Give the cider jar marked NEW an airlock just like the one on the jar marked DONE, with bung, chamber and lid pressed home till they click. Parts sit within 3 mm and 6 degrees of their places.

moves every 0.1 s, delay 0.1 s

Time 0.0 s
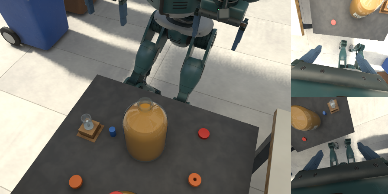C553 R471611409500600500413500549110e430567471 L550616387499600500413499549110e621564413

hold
B500498498
B501492493
B501484486
B501477480
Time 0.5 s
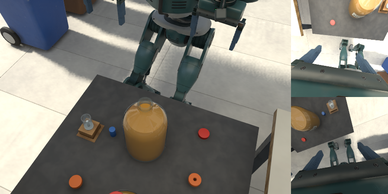C553 R469610411500600500413500550110e429567473 L547616388499600500413499550110e620564412

B501471475
B502468472
B502467471
B502468471
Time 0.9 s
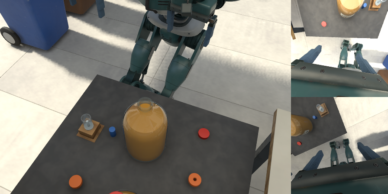C553 R451611422500600500417500556110e418567485 L528616393499600500417499556110e604564412

B502470473
B501475477
B501481483
B501489490
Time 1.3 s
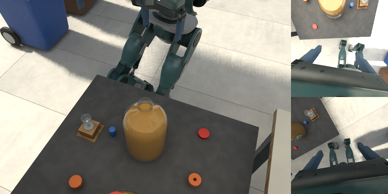C553 R436611433501600500422501562110e406567500 L510616399499600500422500562110e586564412

hold
hold
hold
hold
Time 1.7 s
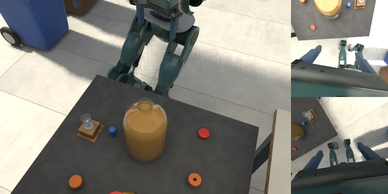C553 R434611435500600500422500563110e404567503 L508616400499600500422499563110e582564413

hold
L513509498500492500460
L528519495499484499460
L539527492499481500461
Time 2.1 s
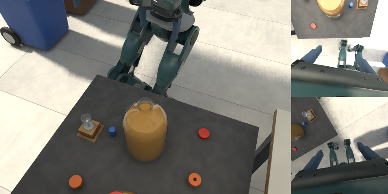C553 R434611435501600500422500563110e404567503 L511618399499600500418500557102e584565413

L542530489500481500500
L542533486500481500500
L539533483500482499500
L527526485500487499500
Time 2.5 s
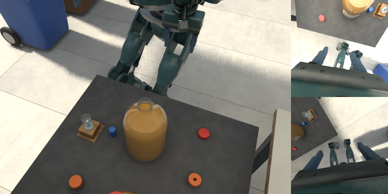C553 R434611435501600500422500563110e404567503 L529631395499600499405499532068e600583412

L516517489500491499500
L511511491499494499500
L509510492499495499500e504526497
L510511492500495499500e507500508
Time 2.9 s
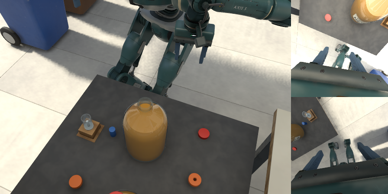C553 R434611435501600500422500563110e404567503 L535638390499600500402499520068e605604409

L511511492500494500500e511481518
L513515487500491500500e511476520
L518525477500486500500e508479518
L521533466500483500500
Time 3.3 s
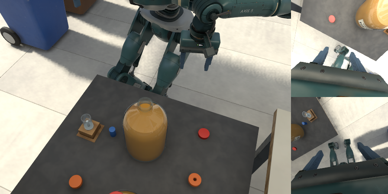C553 R434610435500600500422500563110e404567503 L541644386500600500400500509068e609600415

L520534461500482500500
L515534458500481500500
L510533455500481500500
L506531453499481500500
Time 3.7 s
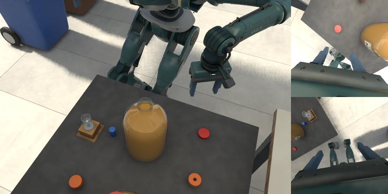C553 R434611435500600500422500563110e404567503 L549659369500600500402500482068e609598416

L502529451499481501500
L498527450499481501500
L495526449500480500500
L491525449500480500500
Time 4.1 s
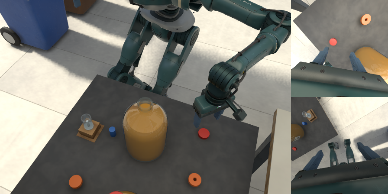C553 R434611435500600500422500563110e404567503 L551671349500600500410500456068e603616406

L487524450499480500500
L485523450499484500500
L482522450
L480522454500498500500
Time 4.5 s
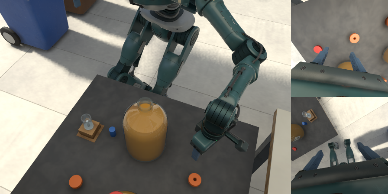C553 R434611435500600500422500563110e404567503 L547681328500600500424500435068e585636395

L481522462
L485520474499500500500
L492513487
L497507496
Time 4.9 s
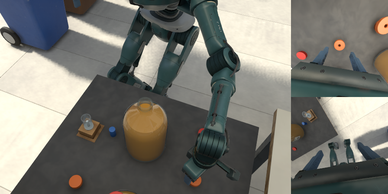C553 R434611435500600500422500563110e404567503 L541690314500600501424501435068e562637386

hold
L499501500
hold
hold
L503512500500500500495
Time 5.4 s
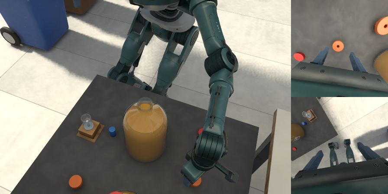C553 R434611435500600500422500563110e404567503 L540691314500600500424500435068e561637386

L506523500500500500492
L506526500
L502520500500500500470
L500512500
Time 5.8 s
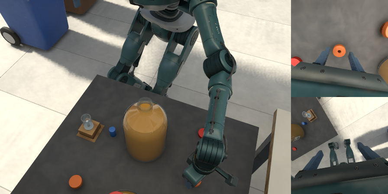C553 R434611435500600500422500563110e404567503 L542699314500600500424500435056e560639387

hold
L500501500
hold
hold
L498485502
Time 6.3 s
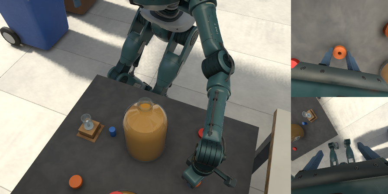C553 R434611435500600500422500563110e404567503 L542701314500600500424500435042e559640387

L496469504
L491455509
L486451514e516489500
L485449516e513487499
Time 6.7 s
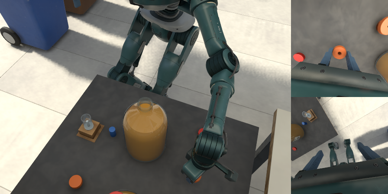C553 R434611435500600500422500563110e404567503 L540690316500600500424500435042e563638387

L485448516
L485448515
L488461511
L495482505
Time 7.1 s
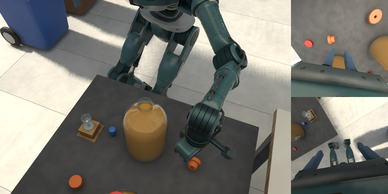C553 R434611435500600500422500563110e404567503 L533669322500600500424500435030e567633386

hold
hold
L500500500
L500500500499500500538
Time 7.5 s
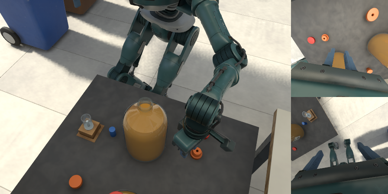C553 R434611435500600500422500563110e404567503 L532664323500600500424500435030e566632386

L505504502495503497500
L511508506491507493500
L517513509488509491500
L519516511487509491500
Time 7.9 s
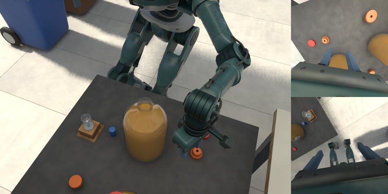C553 R434611435500600500422500563110e404567503 L534666324505600493421500439048e571633388

L520519513487510492500
L519520514487510492500
L518521514487509493500
L515523513487509493500
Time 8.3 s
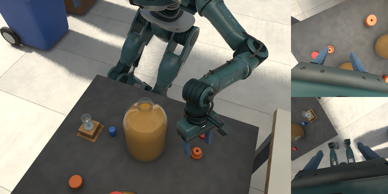C553 R434611435501600500422500563110e404567503 L542673329515595473413500451068e587634395

L511524512487509494500
L508526512486509495500
L505526511486509495500
L503526509486509495500
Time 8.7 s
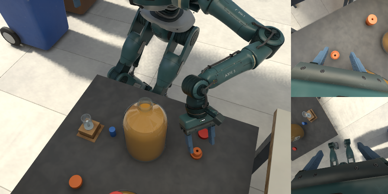C553 R434611435501600500422500563110e404567503 L547683335519586453407500463068e599627402

L501523505485509496500
L500518502486509497500
L500512500491506498500
L500508500496503499500
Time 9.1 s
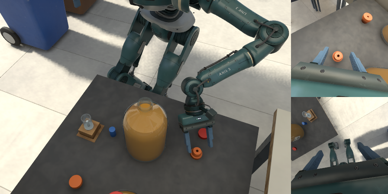C553 R434611435500600500422500563110e404567503 L548692337516573434403500476068e601625405

hold
hold
hold
L500500499
L500501499500500500495
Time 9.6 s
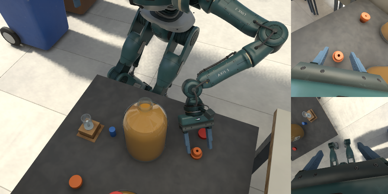C553 R434611435500600500422500563110e404567503 L548695338515571431402500478068e602626405

L500509499
L499518498500500500490
L499522499
L500520499
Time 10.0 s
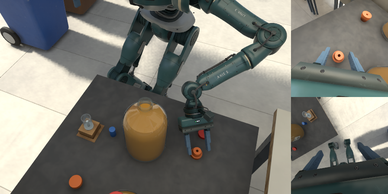C553 R434611435500600500422500563110e404567503 L547698337515571431402500478056e601629405

L500512500
hold
L500500500
L500500500500500500473
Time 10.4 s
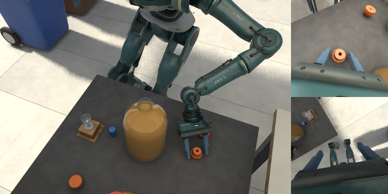C553 R434611435500600500422500563110e404567503 L547704337515571431402500478056e600632405

hold
hold
L500500500
hold
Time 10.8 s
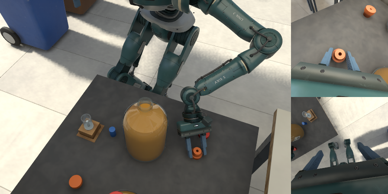C553 R434611435500600500422500563110e404567503 L547704337515571431402500478041e600632405

hold
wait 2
L500487500
L500476501502499500500
L499480505508498502500
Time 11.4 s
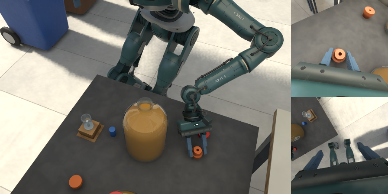C553 R434611435500600500422500563110e404567503 L547700337515571431402500478041e600631405

L498493510514496503500
L497500513517495504500
L496501515519495505500
L495500517519496505500
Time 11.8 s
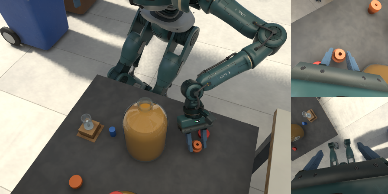C553 R434611435500600500422500563110e404567503 L546697341515584447404500472041e601627404

L496500519518495505500
L495500520518495506500
L495500521518495506500
L495500521518495506500
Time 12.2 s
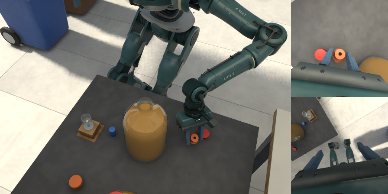C553 R434611435500600500422500563110e404567503 L544697349510595472406500466041e600627404

L494501522518495506500
L494501522518495507500
L493501522517495507500
L494502522517495508500
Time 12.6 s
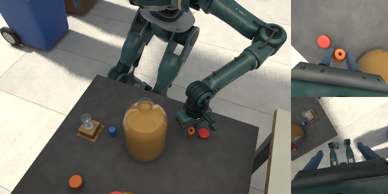C553 R434611435500600500422500563110e404567503 L542697358501600497409500458041e600627404

L493502521518495508500
L492501520517495508500
L490500520517495508500
L489499519517495509500
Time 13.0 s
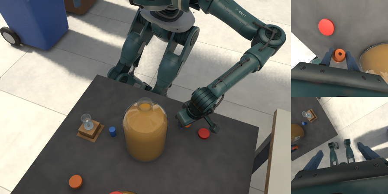C553 R434611435500600500422500563110e404567503 L538698367488597521413500452041e599628404

L488499518517495510500
L487498518516496510500e498504499
L487498517516495510500
L486497515516495510500
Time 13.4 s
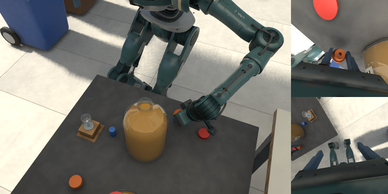C553 R434611435500600500422500563110e404567503 L533697374473587542416500446041e599630403

L486498515516495510500
L487500513515495510500
L489501510515495511500
L492502507515495512500
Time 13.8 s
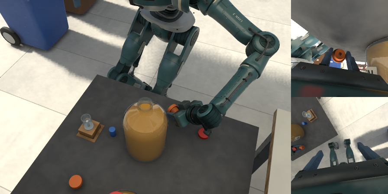C553 R434611435500600500422500563110e404567503 L527697380457570556421500439041e597635403

L495504504514496511500
L497507502509497507500
L499509501
L500507501
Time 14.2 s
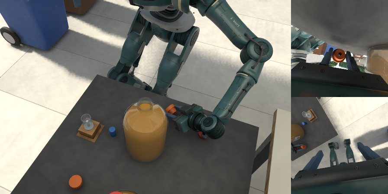C553 R434611435500600500422500563110e404567503 L525699381445554564424500435041e595641404

hold
hold
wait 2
L500501499
L500503499
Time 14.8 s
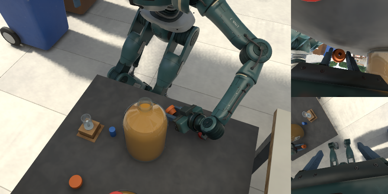C553 R434611435500600500422500563110e404567503 L525701382445554564424500435041e594642404

L500504500
L500504500
L500504500
L500504500
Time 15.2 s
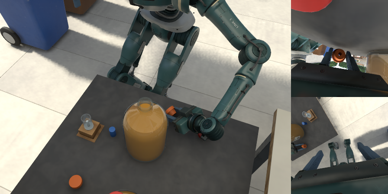C553 R434611435500600500422500563110e404567503 L525702382445554564424500435041e594643404

L500504500
L500504500
L500505500
L500504500
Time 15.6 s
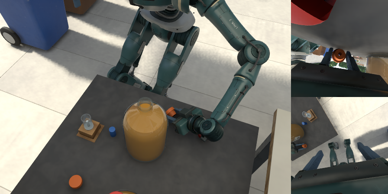C553 R434611435500600500422500563110e404567503 L525704382445554564424500435041e593644404

L500504500
L500500500
hold
hold
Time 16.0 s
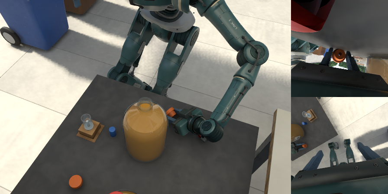C553 R434611435500600500422500563110e404567503 L525705382445554564424500435041e593645404

hold
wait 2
L500500500500500500511
hold
hold
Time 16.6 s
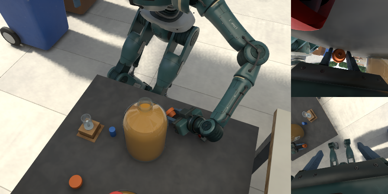C553 R434611435500600500422500563110e404567503 L525705382445554564424500435047e593645404

hold
L500498500500500500516
L500492500
L500488500498500498500
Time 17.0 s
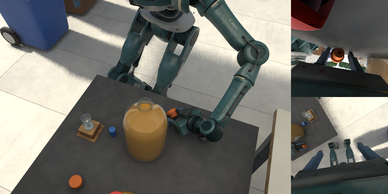C553 R434611435500600500422500563110e404567503 L525704382445554564424500435061e593644404

L501493501493500494500
L502499501488500489500
L502502501485500487500
L502502501484500487500
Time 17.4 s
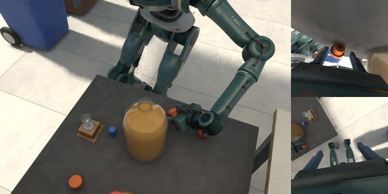C553 R434611435500600500422500563110e404567503 L525701382450565558424500435068e597638404

L502502501484500487500
L501501501484500487500
L501499501485500488500
L501499501485500488500
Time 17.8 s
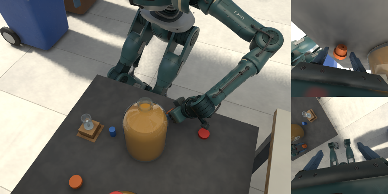C553 R434611435500600500422500563110e404567503 L526702382465584541424500435068e600631404

L501499501484500487500
L499498501484500487500
L499497500485500487500
L499497501485500487500
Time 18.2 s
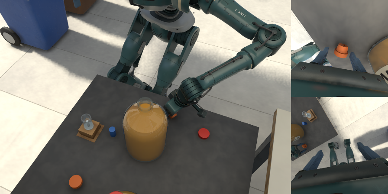C553 R434611435500600500422500563110e404567503 L526701383482596521424500435068e600628404

L499497500484500487500
L499496500484500487500
L498496499484500488500
L499496500484500488500
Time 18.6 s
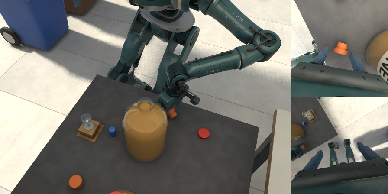C553 R434611435500600500422500563110e404567503 L526700383501600500424501435068e597634402

L499496500484500487500
L499495499485500487500
L499495499485500487500
L500495499485500488500
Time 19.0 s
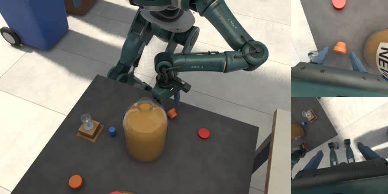C553 R434611435500600500422500563110e404567503 L525698383520595478424500435068e589642400

L500496499487500490500
L500496500489500491500e482504492
L499497500490500491500e480487483
L499497500490500492500e476472477
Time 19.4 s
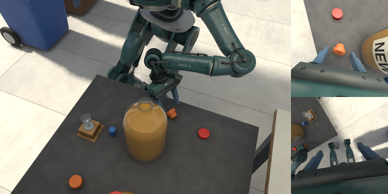C553 R434611435500600500422500563110e404567503 L525696383534586461424500435068e581648397

L500497499490500492500e473467477
L501497500490500491500e469467478
L501497500489500490500e462466479
L501496500488500490500e455465482
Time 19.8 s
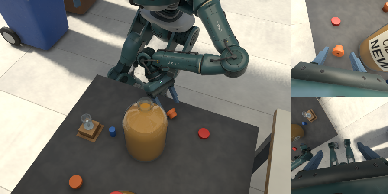C553 R434611435500600500422500563110e404567503 L524695382543574448424500435068e570636388

L502496499491500492500e463473489
Le482487496
hold
L500500500500500500500
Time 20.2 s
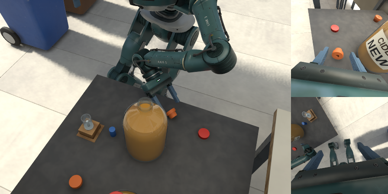C553 R434611435500600500422500563110e404567503 L525693382551562440424500435068e556626383

L500500500500500500495
L501505500500502500500
L504513499500504500490
L504518498500505500500
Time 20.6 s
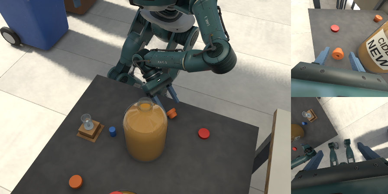C553 R434611435500600500422500563110e404567503 L525694382550562439423500436063e556626383

L502518499
L500514500
hold
hold
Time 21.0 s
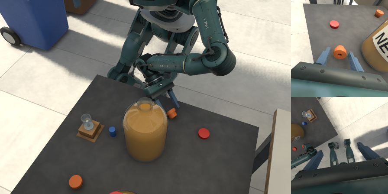C553 R434611435500600500422500563110e404567503 L526701382548562437420500440057e556629383

L500500500500500500473
hold
hold
hold
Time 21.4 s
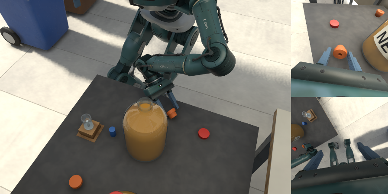C553 R434611435500600500422500563110e404567503 L526701381548562437420500439046e556629383

hold
hold
L498486499506500504500
L497471498512499508500e531474501
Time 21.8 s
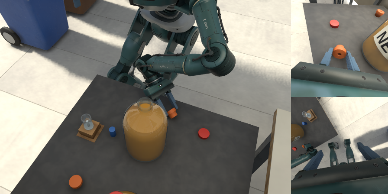C553 R434611435500600500422500563110e404567503 L526701381548562437420500440042e556629383

L496459494515499511500e540467505
L496454490515499511500e542469509
Re500500501 L496450487515499511500e541473512
L496449487514499510500
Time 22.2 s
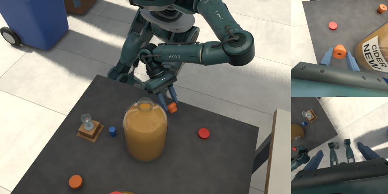C553 R434611435501600500422500563110e404568503 L524686379538578451421500439042e571617385

L496450488514499510500
L496450488514499510500
L496450487514499511500
L495450486514499511500
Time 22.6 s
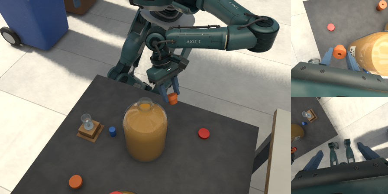C553 R434611435501600500422500563110e404567503 L523665374525592469422500438042e584610391

L493451484514499510500
L489453481514499510500
L484456476514499511500e484484494
L479460472514499511500
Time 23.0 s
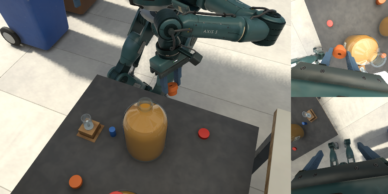C553 R434611435500600500422500563110e404567503 L520644367509599489423501436042e585606392

L475466468514499511500
L472473466514500511500
L473485468514499512500
L476496473512499511500
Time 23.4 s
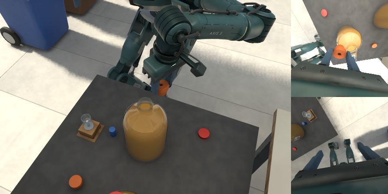C553 R434611435500600500422500563110e404567503 L510629354493599510423501436042e573600388

L486503483507499507500
L495506494
hold
hold
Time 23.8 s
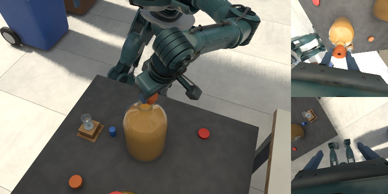C553 R434611435500600500422500563110e404567503 L504628346482596521424500435042e564600385

hold
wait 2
L495502503
L491505506
L491508506
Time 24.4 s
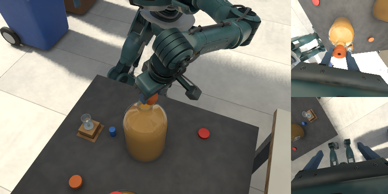C553 R434611435500600500422500563110e404567503 L503629347482596521424500435042e564600385

L494511504501500500500
L497516502
L499521501
L500519500e506504501
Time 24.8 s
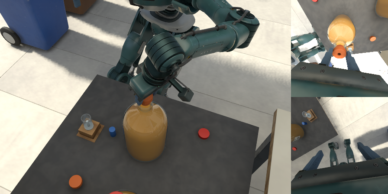C553 R434611435500600500422500563110e404567503 L500634348482596522424501435042e564602385

L500515500
L499510500
L500511500
L500513499
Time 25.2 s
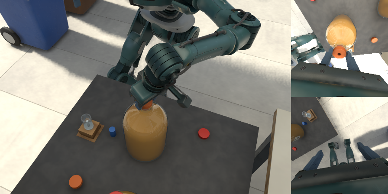C553 R434610435500600500422500563110e404567503 L500639349482596522424500435042e565604385

L500515499
hold
hold
hold
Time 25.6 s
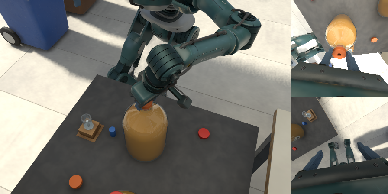C553 R434610435500600500422500563110e404567503 L500640349481596522424500435042e566604385

L500508500
L500503500
L500500500
L500499500
hold
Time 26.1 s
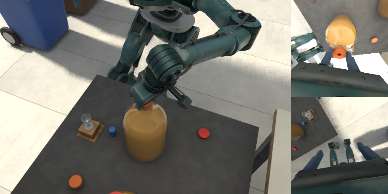C553 R434611435500600500422500563110e404568503 L500640349481596522424500435042e566604385

hold
L500498500500500499510
hold
hold
hold
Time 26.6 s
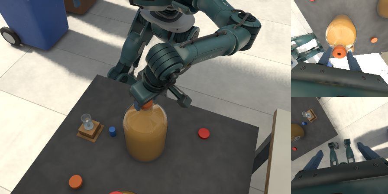C553 R434610435500600500422500563110e404567503 L500639349482596521424500435052e566604385

L498494501499500499510
L493481504496500497500
L480479510494500495500
L464492517494500495500
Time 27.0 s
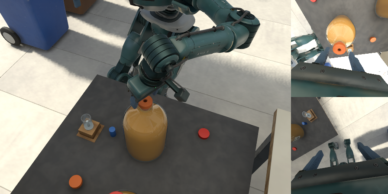C553 R434611435500600500422500563110e404567503 L498634350485597518424500435062e564602385

L454511520494500495500
L454526517494500495500e468499497
L457536512494500495500
L460540508494500496500
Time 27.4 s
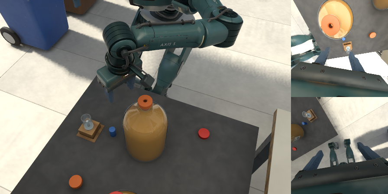C553 R434610435500600500422500563110e404567503 L480640356493599510424501435062e552600383

L461543506494500496500
L461543506494500496500
L460542508496500496500
L459540510
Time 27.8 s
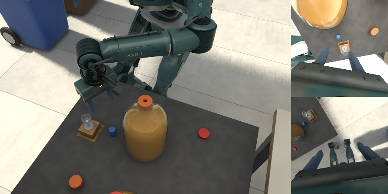C553 R434611435500600500422500563110e404567503 L463658359499600502424501435062e537605383

L461539510499500500500e463515510
L468536509
L479528506
L490516503
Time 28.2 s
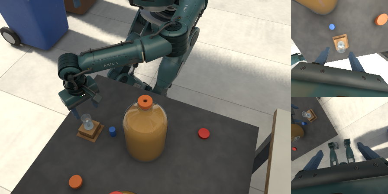C553 R434611435500600500422500563110e404568503 L448674363501600500424501435062e520612386

L498507500
hold
hold
hold
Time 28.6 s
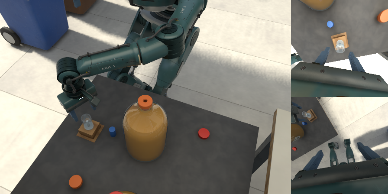C553 R434611435500600500422500563110e405568503 L447677363500600500424501435062e518614387

L499510499500500500495
L499522498500500500492
L500533498
L500535499
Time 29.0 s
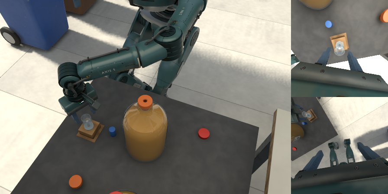C553 R434611435500600500422500563110e405568503 L447683362501600500424501435054e517617387

L499529500
L499519500500500500470
L500510500
hold
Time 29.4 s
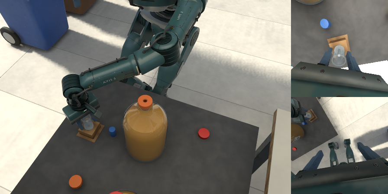C553 R434611435500600500422500563110e404568503 L447693362501600500424501435040e515623388

hold
L500484500e504488499
L502467500e505480496
L508453498e514474493
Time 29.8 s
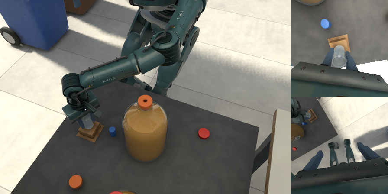C553 R434610435500600500422500563110e404567503 L447689362500600500424501435035e516622388

L516451496e520474492
L520447494
L523449494
L524449493500500500500
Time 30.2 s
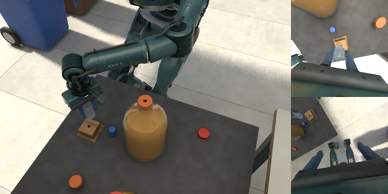C553 R434611435501600500422500563110e404567503 L453669361500600500424500435035e523611385

L525450493
L526451493
L528452492e521477500
L531455491e523478501
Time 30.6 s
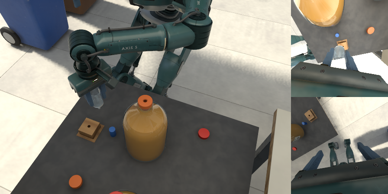C553 R434611435501600500422500563110e404567503 L464648358500600500424500435035e533602384

L534457490
L538461490
L540463489
L543467488
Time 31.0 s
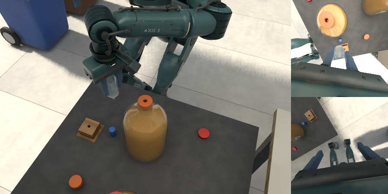C553 R434611435501600500422500563110e404567503 L479630354500600500424500435035e544595384

L544471487e528487505
L542480488e528487506
L536489490e525493505
L521498494
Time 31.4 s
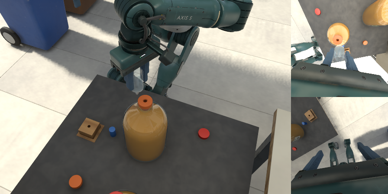C553 R434611435501600500422500563110e404567503 L497620350500600501424500435035e556590386

L507503497
L500504500
hold
hold
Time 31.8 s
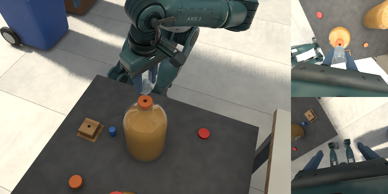C553 R434611435501600500422500563110e404567503 L500620349500600501424501435035e560590387

hold
L499507499
L500515498
L500523498
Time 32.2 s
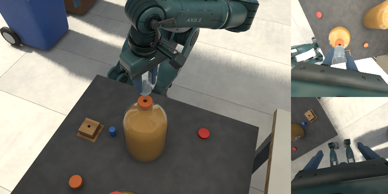C553 R434611435500600500422500563110e404567503 L500622348500600501424501435035e560590387

L500527499
L500524500
L500518500
L499511500
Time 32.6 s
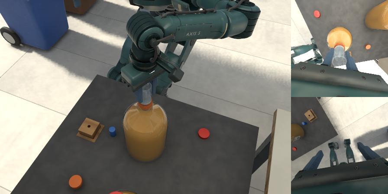C553 R434611435500600500422500563110e404567503 L501632348500600501424501435035e562595386

L499510500
L500512500
L500513499
hold
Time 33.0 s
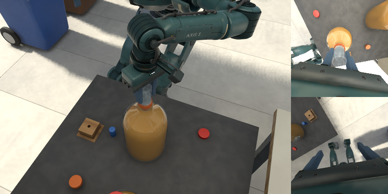C553 R434610435500600500422500563110e404567503 L501633348500600500424500435035e563596386

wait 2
L500507500
L500503500
L500501500
L501499500
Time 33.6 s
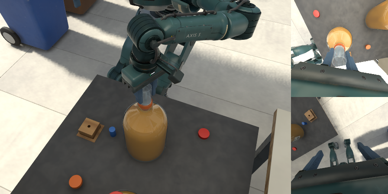C553 R434611435500600500422500563110e404567503 L501633348500600500424500435035e563596386

hold
hold
L500499500500500499510
hold
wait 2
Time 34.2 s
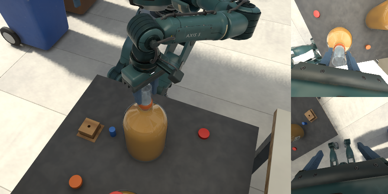C553 R434610435500600500422500563110e404567503 L501632348500600500424500435045e563596386

L500491501500500500504
L500476501
L496469506e492484503
L488474515
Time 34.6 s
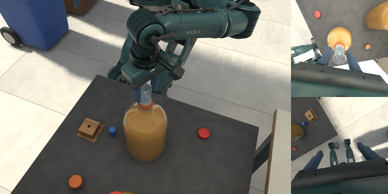C553 R434611435500600500422500563110e404567503 L501628348500600500424501435049e562594386

L480493523
L473516526
L471535523
L472543519
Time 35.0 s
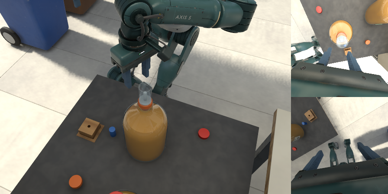C553 R434611435500600500422500563110e404567503 L493624356500600500424500435049e558591386

L473546513e486513495
L475548507e486513496
L477549502e484514496
L479550498
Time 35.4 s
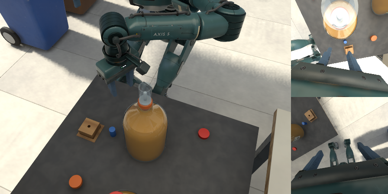C553 R434611435500600500422500563110e404567503 L481643362501600500424501435049e552597384

L481551495
L483552493
L486552493
L489553494500500501500
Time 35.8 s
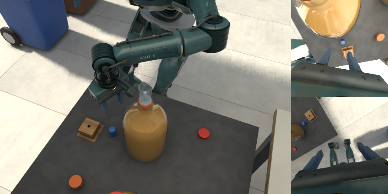C553 R434611435500600500422500563110e404567503 L473665360501600500424501435049e545605382

L492550496e489519500
L495545499
L497532500
L499518500
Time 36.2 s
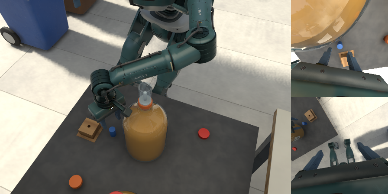C553 R434611435500600500422500563110e404567503 L470686359500600500424501435049e539614382

L499507500
hold
hold
hold
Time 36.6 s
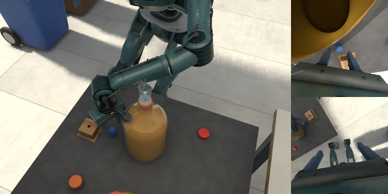C553 R434611435500600500422500563110e404567503 L469691359500600500424500435049e538617382

L500511500500500500495
L500522500500500500492
L500522500
L500514500500500500470
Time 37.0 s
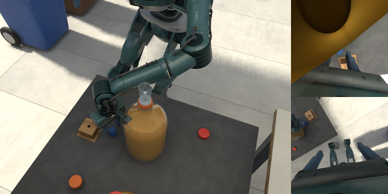C553 R434611435500600500422500563110e404567503 L469697359500600500424500435041e537619382

L500506500
L500503500
hold
hold
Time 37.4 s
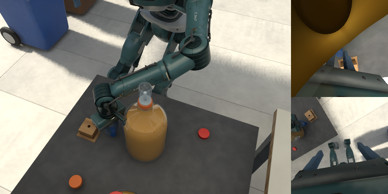C553 R434611435500600500422500563110e404567503 L469699359500600500424500435023e537621382

L499485500
L498469501
Re500499500 L496454502e502477499
L495449503e500474500
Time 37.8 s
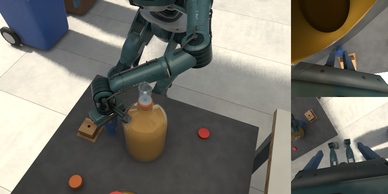C553 R434611435500600500422500563110e404567503 L469691359500600500424500435023e538618382

L496445502e501474501
L498445502e503475502
L501445501
L504445500
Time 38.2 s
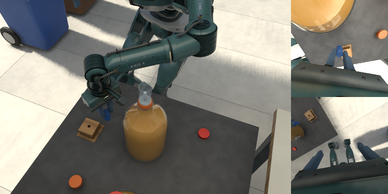C553 R434611435500600500422500563110e404567503 L467668360500600500424500435023e538607382

L508447498
L510446497
L513447496e506477505
L515448495e506476506
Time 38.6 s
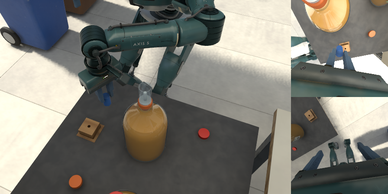C553 R434611435500600500422500563110e404567503 L471645359500600500424500435023e541599384

L519449494
L522451493
L526453490
L529457489e512479507
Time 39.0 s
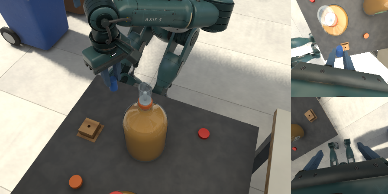C553 R434611435500600500422500563110e404567503 L479623356500600501424500435023e544590386

L534462487e516477509
L538467486e519478510
L538480486e521488507
L533493487e520495504
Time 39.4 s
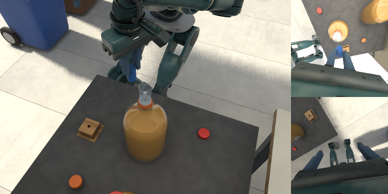C553 R434611435500600500422500563110e404567503 L494608351500600500424500435023e551581390

L519502492e513498502
L506504497e506498502
L500503500
L500502500
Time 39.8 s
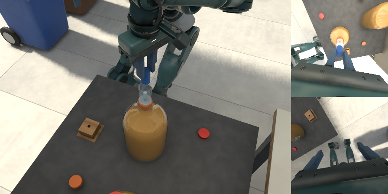C553 R434611435500600500422500563110e404567503 L501608349500600501424500435023e557580391

hold
hold
L498507499
L498514499
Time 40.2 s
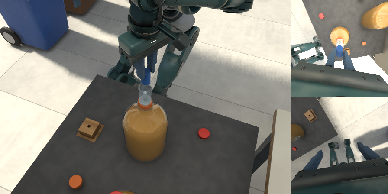C553 R434611435500600500422500563110e404567503 L501609348500600500424500435023e557580391

L499521499
L500524500
L500522500
L500515500
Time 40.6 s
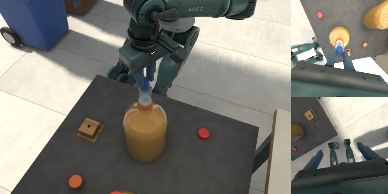C553 R434611435500600500422500563110e404567503 L500618348500600500424500435023e559583390

L500509500
L500505500
hold
hold
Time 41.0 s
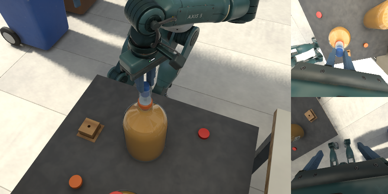C553 R434611435500600500422500563110e404567503 L500621348500600500424500435023e560585389

hold
L500500500500500500510
hold
hold
hold
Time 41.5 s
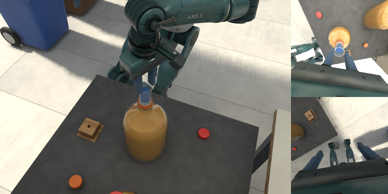C553 R434611435500600500422500563110e404567503 L500621348500600500424500435033e560585389

L505494500500500500535
L514484500
L528483500e519495506
L542494500
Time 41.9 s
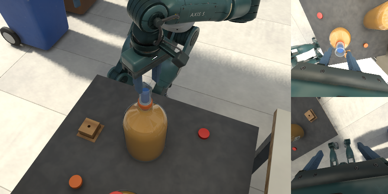C553 R434611435501600500422500563110e404567503 L503619348500600500424500435051e562585389

L549510500
L548525501
L540535503
L533543505
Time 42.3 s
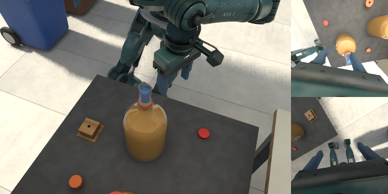C553 R434611435501600500422500563110e404567503 L521621349500600500424500435068e578590393

L527547506
L522550506
L519552506
L518553506
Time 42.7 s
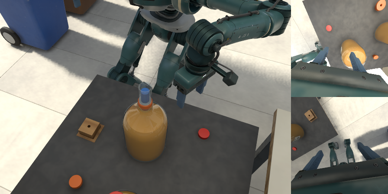C553 R434611435501600500422500563110e404567503 L533640352500600500424500435068e591602397

L518552506
L518551507
L519551507
L520551506
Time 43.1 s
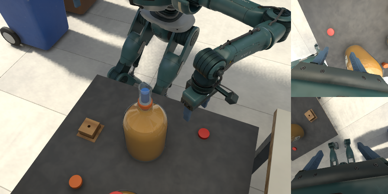C553 R434611435501600500422500563110e404567503 L541663354500600501424501435068e599611402

L521550506
L523550506
L523546505
L520541504
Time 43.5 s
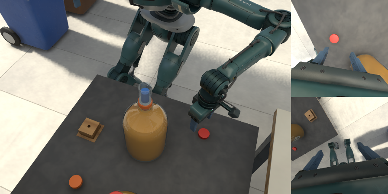C553 R434611435501600500422500563110e404567503 L550684357501600501424501435068e604617407

L513530503
L506517501
L501507500
hold
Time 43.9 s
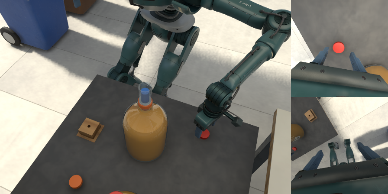C553 R434611435500600500422500563110e404567503 L556697359501600501424501435068e606618409

hold
hold
L502511500500500501495
L503522501500500501492
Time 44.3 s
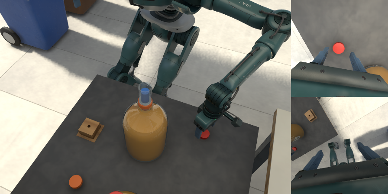C553 R434611435500600500422500563110e404567503 L556698359500600500424501435068e606618409

L503522502
L501514501500500500470
L500507500
L500504500
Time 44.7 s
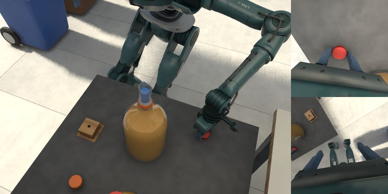C553 R434611435500600500422500563110e404567503 L557706359500600501424500435047e605618407

hold
hold
L497485499
L492467498
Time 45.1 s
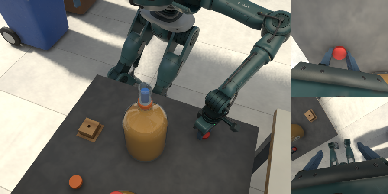C553 R434611435500600500422500563110e404567503 L557706359500600501424501435042e604618407

L486453498
L482448497500500499500
L480446496
L479446496
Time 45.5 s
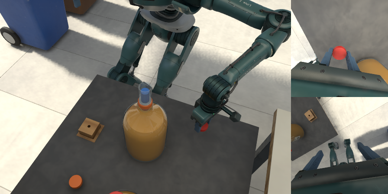C553 R434611435500600500422500563110e404567503 L551686358500600500424500435042e605617408

L480446496
L481445495
L482446495
L482446495
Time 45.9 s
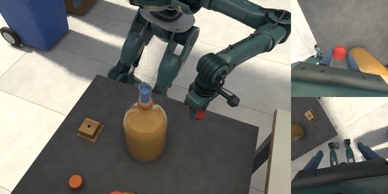C553 R434611435500600500422500563110e404567503 L542663356500600500424500435042e601614404

L482445494
L481446494e478478486
L478447494498500501500e478475488
L474449494497500503500
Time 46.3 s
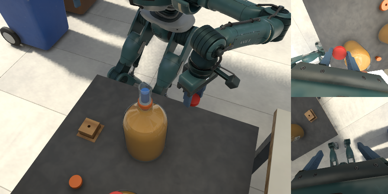C553 R434611435500600500422500563110e404567503 L534640353500600500424500435042e593607397

L467454494497500504500
L460458494497500504500
L454464495496500504500
L452469496496500504500
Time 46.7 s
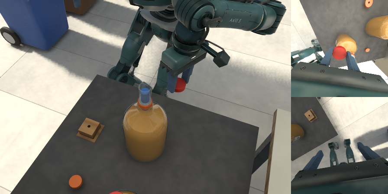C553 R434611435500600500422500563110e404567503 L519621350495600496424493435042e581597392

L454480496496500504500
L460491497497500504500
L476500498
L492504499e498496501
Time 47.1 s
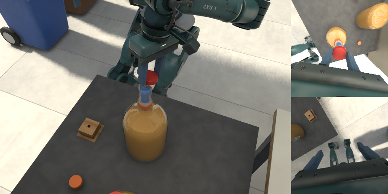C553 R434611435500600500422500563110e404567503 L501614349490599491425486435042e567590389

Le503497502
hold
hold
L499510500
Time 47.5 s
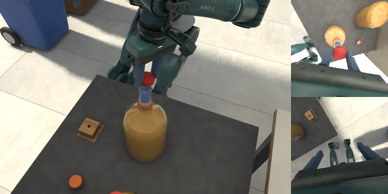C553 R434611435500600500422500563110e404567503 L501615348489599491425486435042e567589389

L498518501
L499518501
L499511500
L499506500
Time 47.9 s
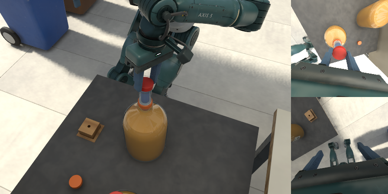C553 R434611435500600500422500563110e404567503 L500620348489599491425486435042e568591388

L499504499
L499503499502500497500
L499502499505500494500
L499502500506501492500
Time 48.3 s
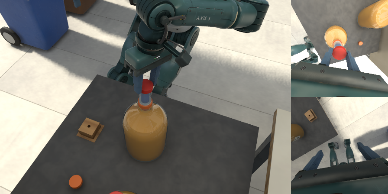C553 R434611435500600500422500563110e404567503 L500622348492599493425489435042e567592388

L499502500506500493500
L500501500504500496500
hold
hold
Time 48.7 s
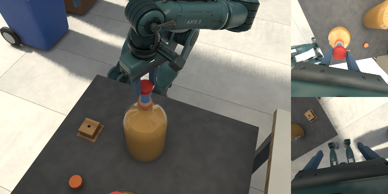C553 R434611435500600500422500563110e404567503 L500623348500600501424500435042e560590387

L500504500
L500507500
L499508499
L499509499500500499500
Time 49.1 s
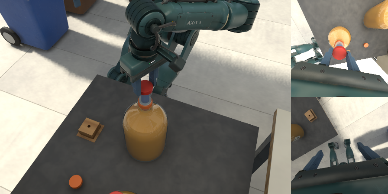C553 R434610435500600500422500563110e404567503 L500623348499600500424500435042e561591387

L500510499
L499510499
L499511499
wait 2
L500506499
L500503500
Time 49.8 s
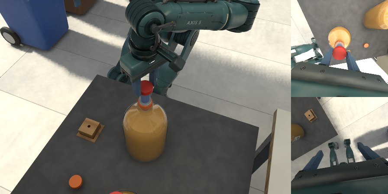C553 R434611435500600500422500563110e404567503 L500624349500600500424500435042e561591387

L500501500
L500499500
hold
hold
L500499500500500500510
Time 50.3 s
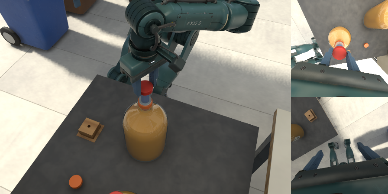C553 R434611435500600500422500563110e404567504 L500624348500600500424500435042e561591387

hold
hold
hold
L503493500500500500513
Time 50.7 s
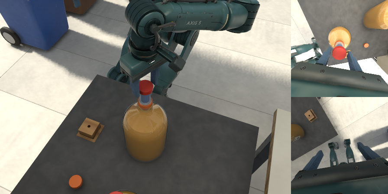C553 R434611435500600500422500563110e404567503 L500623348500600500424500435052e561591387

L507480500
L520474501e511487507
L537480501e526488510
L551488501e539494513
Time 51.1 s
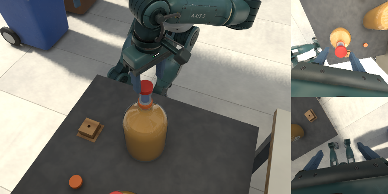C553 R434611435501600500422500563110e404567503 L504617349500600500424500435065e562588388

L555492501e541501513
L550494501e536503513
L541496501e528504511
L529498501500500499500
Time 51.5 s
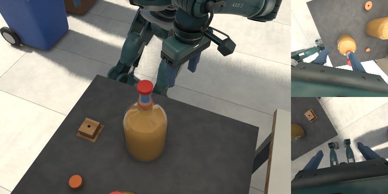C553 R434610435501600500422500563110e404567503 L525613349499600500424500435065e578587394

hold
L503500500
hold
hold
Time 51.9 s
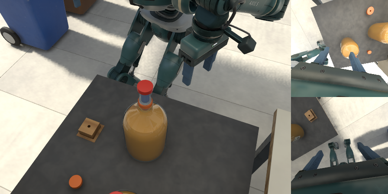C553 R434611435501600500422500563110e404567503 L533612350500600500424500435065e583589396

L497502500505496504497
L493505500510493509500
L490507500512491511500
L489507500512491511500
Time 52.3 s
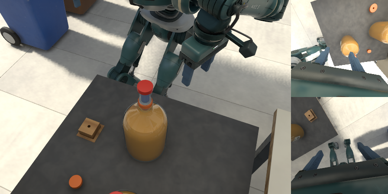C553 R434611435500600500422500563110e404567503 L531613350494600507427500431062e582589395

L488507500511491512500
L487509499510492512500
L486510498510492512500
L485510497510491513500
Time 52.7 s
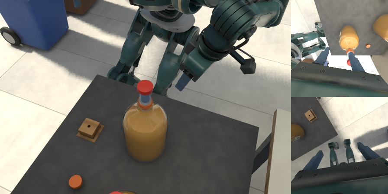C553 R434611435500600500422500563110e404567503 L526616350476595520437500423062e582593394

L485510497510491513500
L486510497509491513500
L485509497509491514500
L486509497508491514500
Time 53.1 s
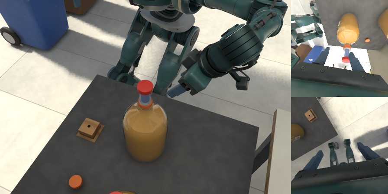C553 R434611435500600500422500563110e404567503 L520621348456585528447501415062e583597393

L487508497508492514500
L487507497507492514500
L488505497507491515500
L490504497507491515500
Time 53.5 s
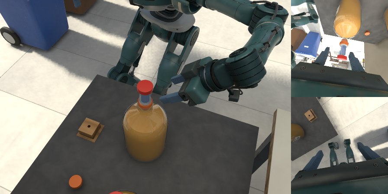C553 R434611435500600500422500563110e404567503 L515624347436571530458500409062e586603394

L492503497506491515500
L493502498505492514500
L496500499503495509500
hold
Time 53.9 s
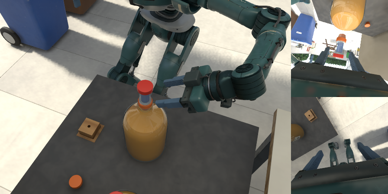C553 R434611435500600500422500563110e404567503 L511626346419553526470500405062e592608396

L499499500500500501500
hold
hold
L488509504
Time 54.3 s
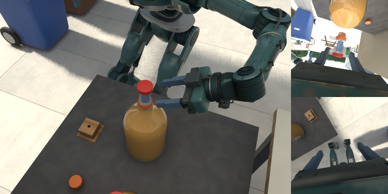C553 R434611435500600500422500563110e404567503 L510625345417550525471500404062e592609397

L475516508500500500494
L472518509e494496497
L477514507500500500488e494498496
L484510505e496498498
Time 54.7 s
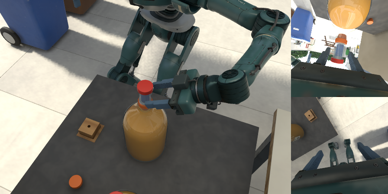C553 R434611435500600500422500563110e404567503 L503631348417550525471500404056e591608396

L489508504e497500498
L494503502
L498501501
hold
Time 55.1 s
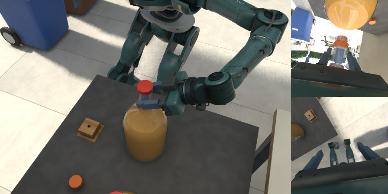C553 R434611435500600500422500563110e404567503 L497634349417550525471500404050e589608395

L501500500500500500473
L500500500
hold
hold
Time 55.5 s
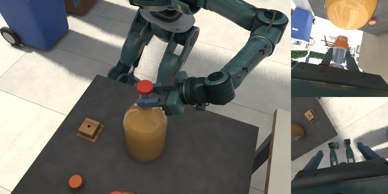C553 R434611435500600500422500563110e404567503 L497634349417550525471500404036e589608395

hold
hold
L500497500
L500494500
L500494500
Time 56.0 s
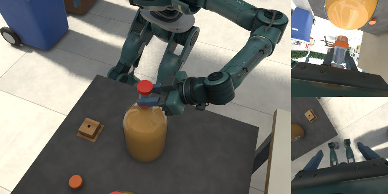C553 R434611435500600500422500563110e404567503 L497633349417550525471500404035e589608395

hold
L500503500
L500508500
L500511500
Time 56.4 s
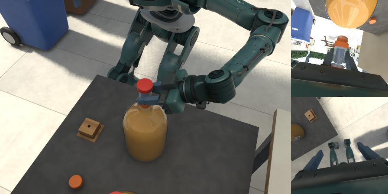C553 R434611435500600500422500563110e404567503 L497632349417550525471500404035e589608395

L500510500
L500512500
L500513500
L500514500
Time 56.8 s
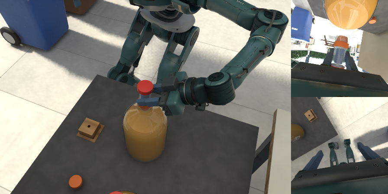C553 R434610435500600500422500563110e404567503 L497634349416548525471499404035e590609395

hold
hold
L500508500
L500503500
L500501500
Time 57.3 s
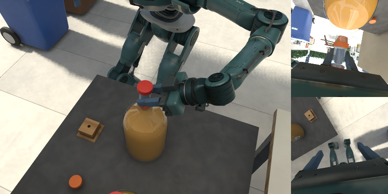C553 R434611435500600500422500563110e404567503 L497634349416548525471499404035e590609395

L500499500
hold
hold
L500499500500500498510
hold
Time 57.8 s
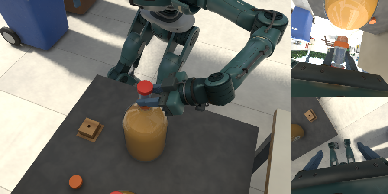C553 R434611435500600500422500563110e404567503 L497634349416549525471500404035e590609395

hold
hold
hold
hold
L508496498500500500517
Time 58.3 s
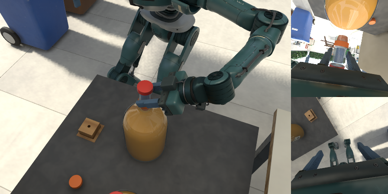C553 R434611435500600500422500563110e404567503 L497634349417550525471500404045e589608395

L516491495
L527484491
L535479488
L543474486
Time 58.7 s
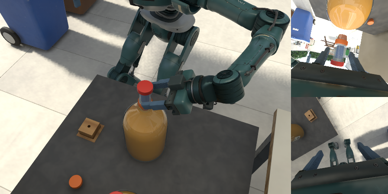C553 R434611435500600500422500563110e404567503 L504630348417550525471500404062e591609396

L545473486
L541475487
L534480489
L519488494
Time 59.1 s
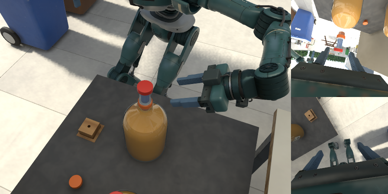C553 R434611435500600500422500563110e404567503 L522619342417550525472500404062e593608397

L506496498
hold
hold
hold
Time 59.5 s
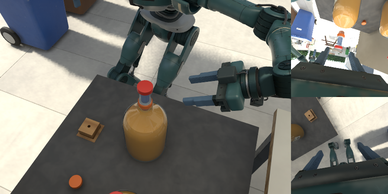C553 R434611435500600500422500563110e404567503 L527616341417550525472500404062e593607397

hold
hold
hold
hold
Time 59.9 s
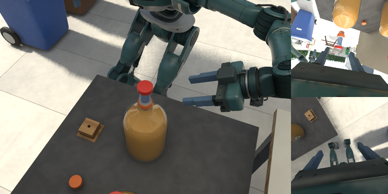C553 R434611435500600500422500563110e404567503 L527616341417550525471500404062e593607397

hold
hold
hold
hold
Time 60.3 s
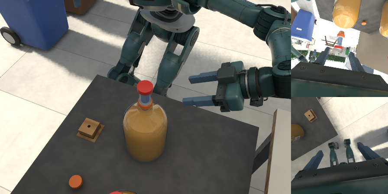C553 R434611435500600500422500563110e404567503 L527616341417550525471500404062e593607397

done
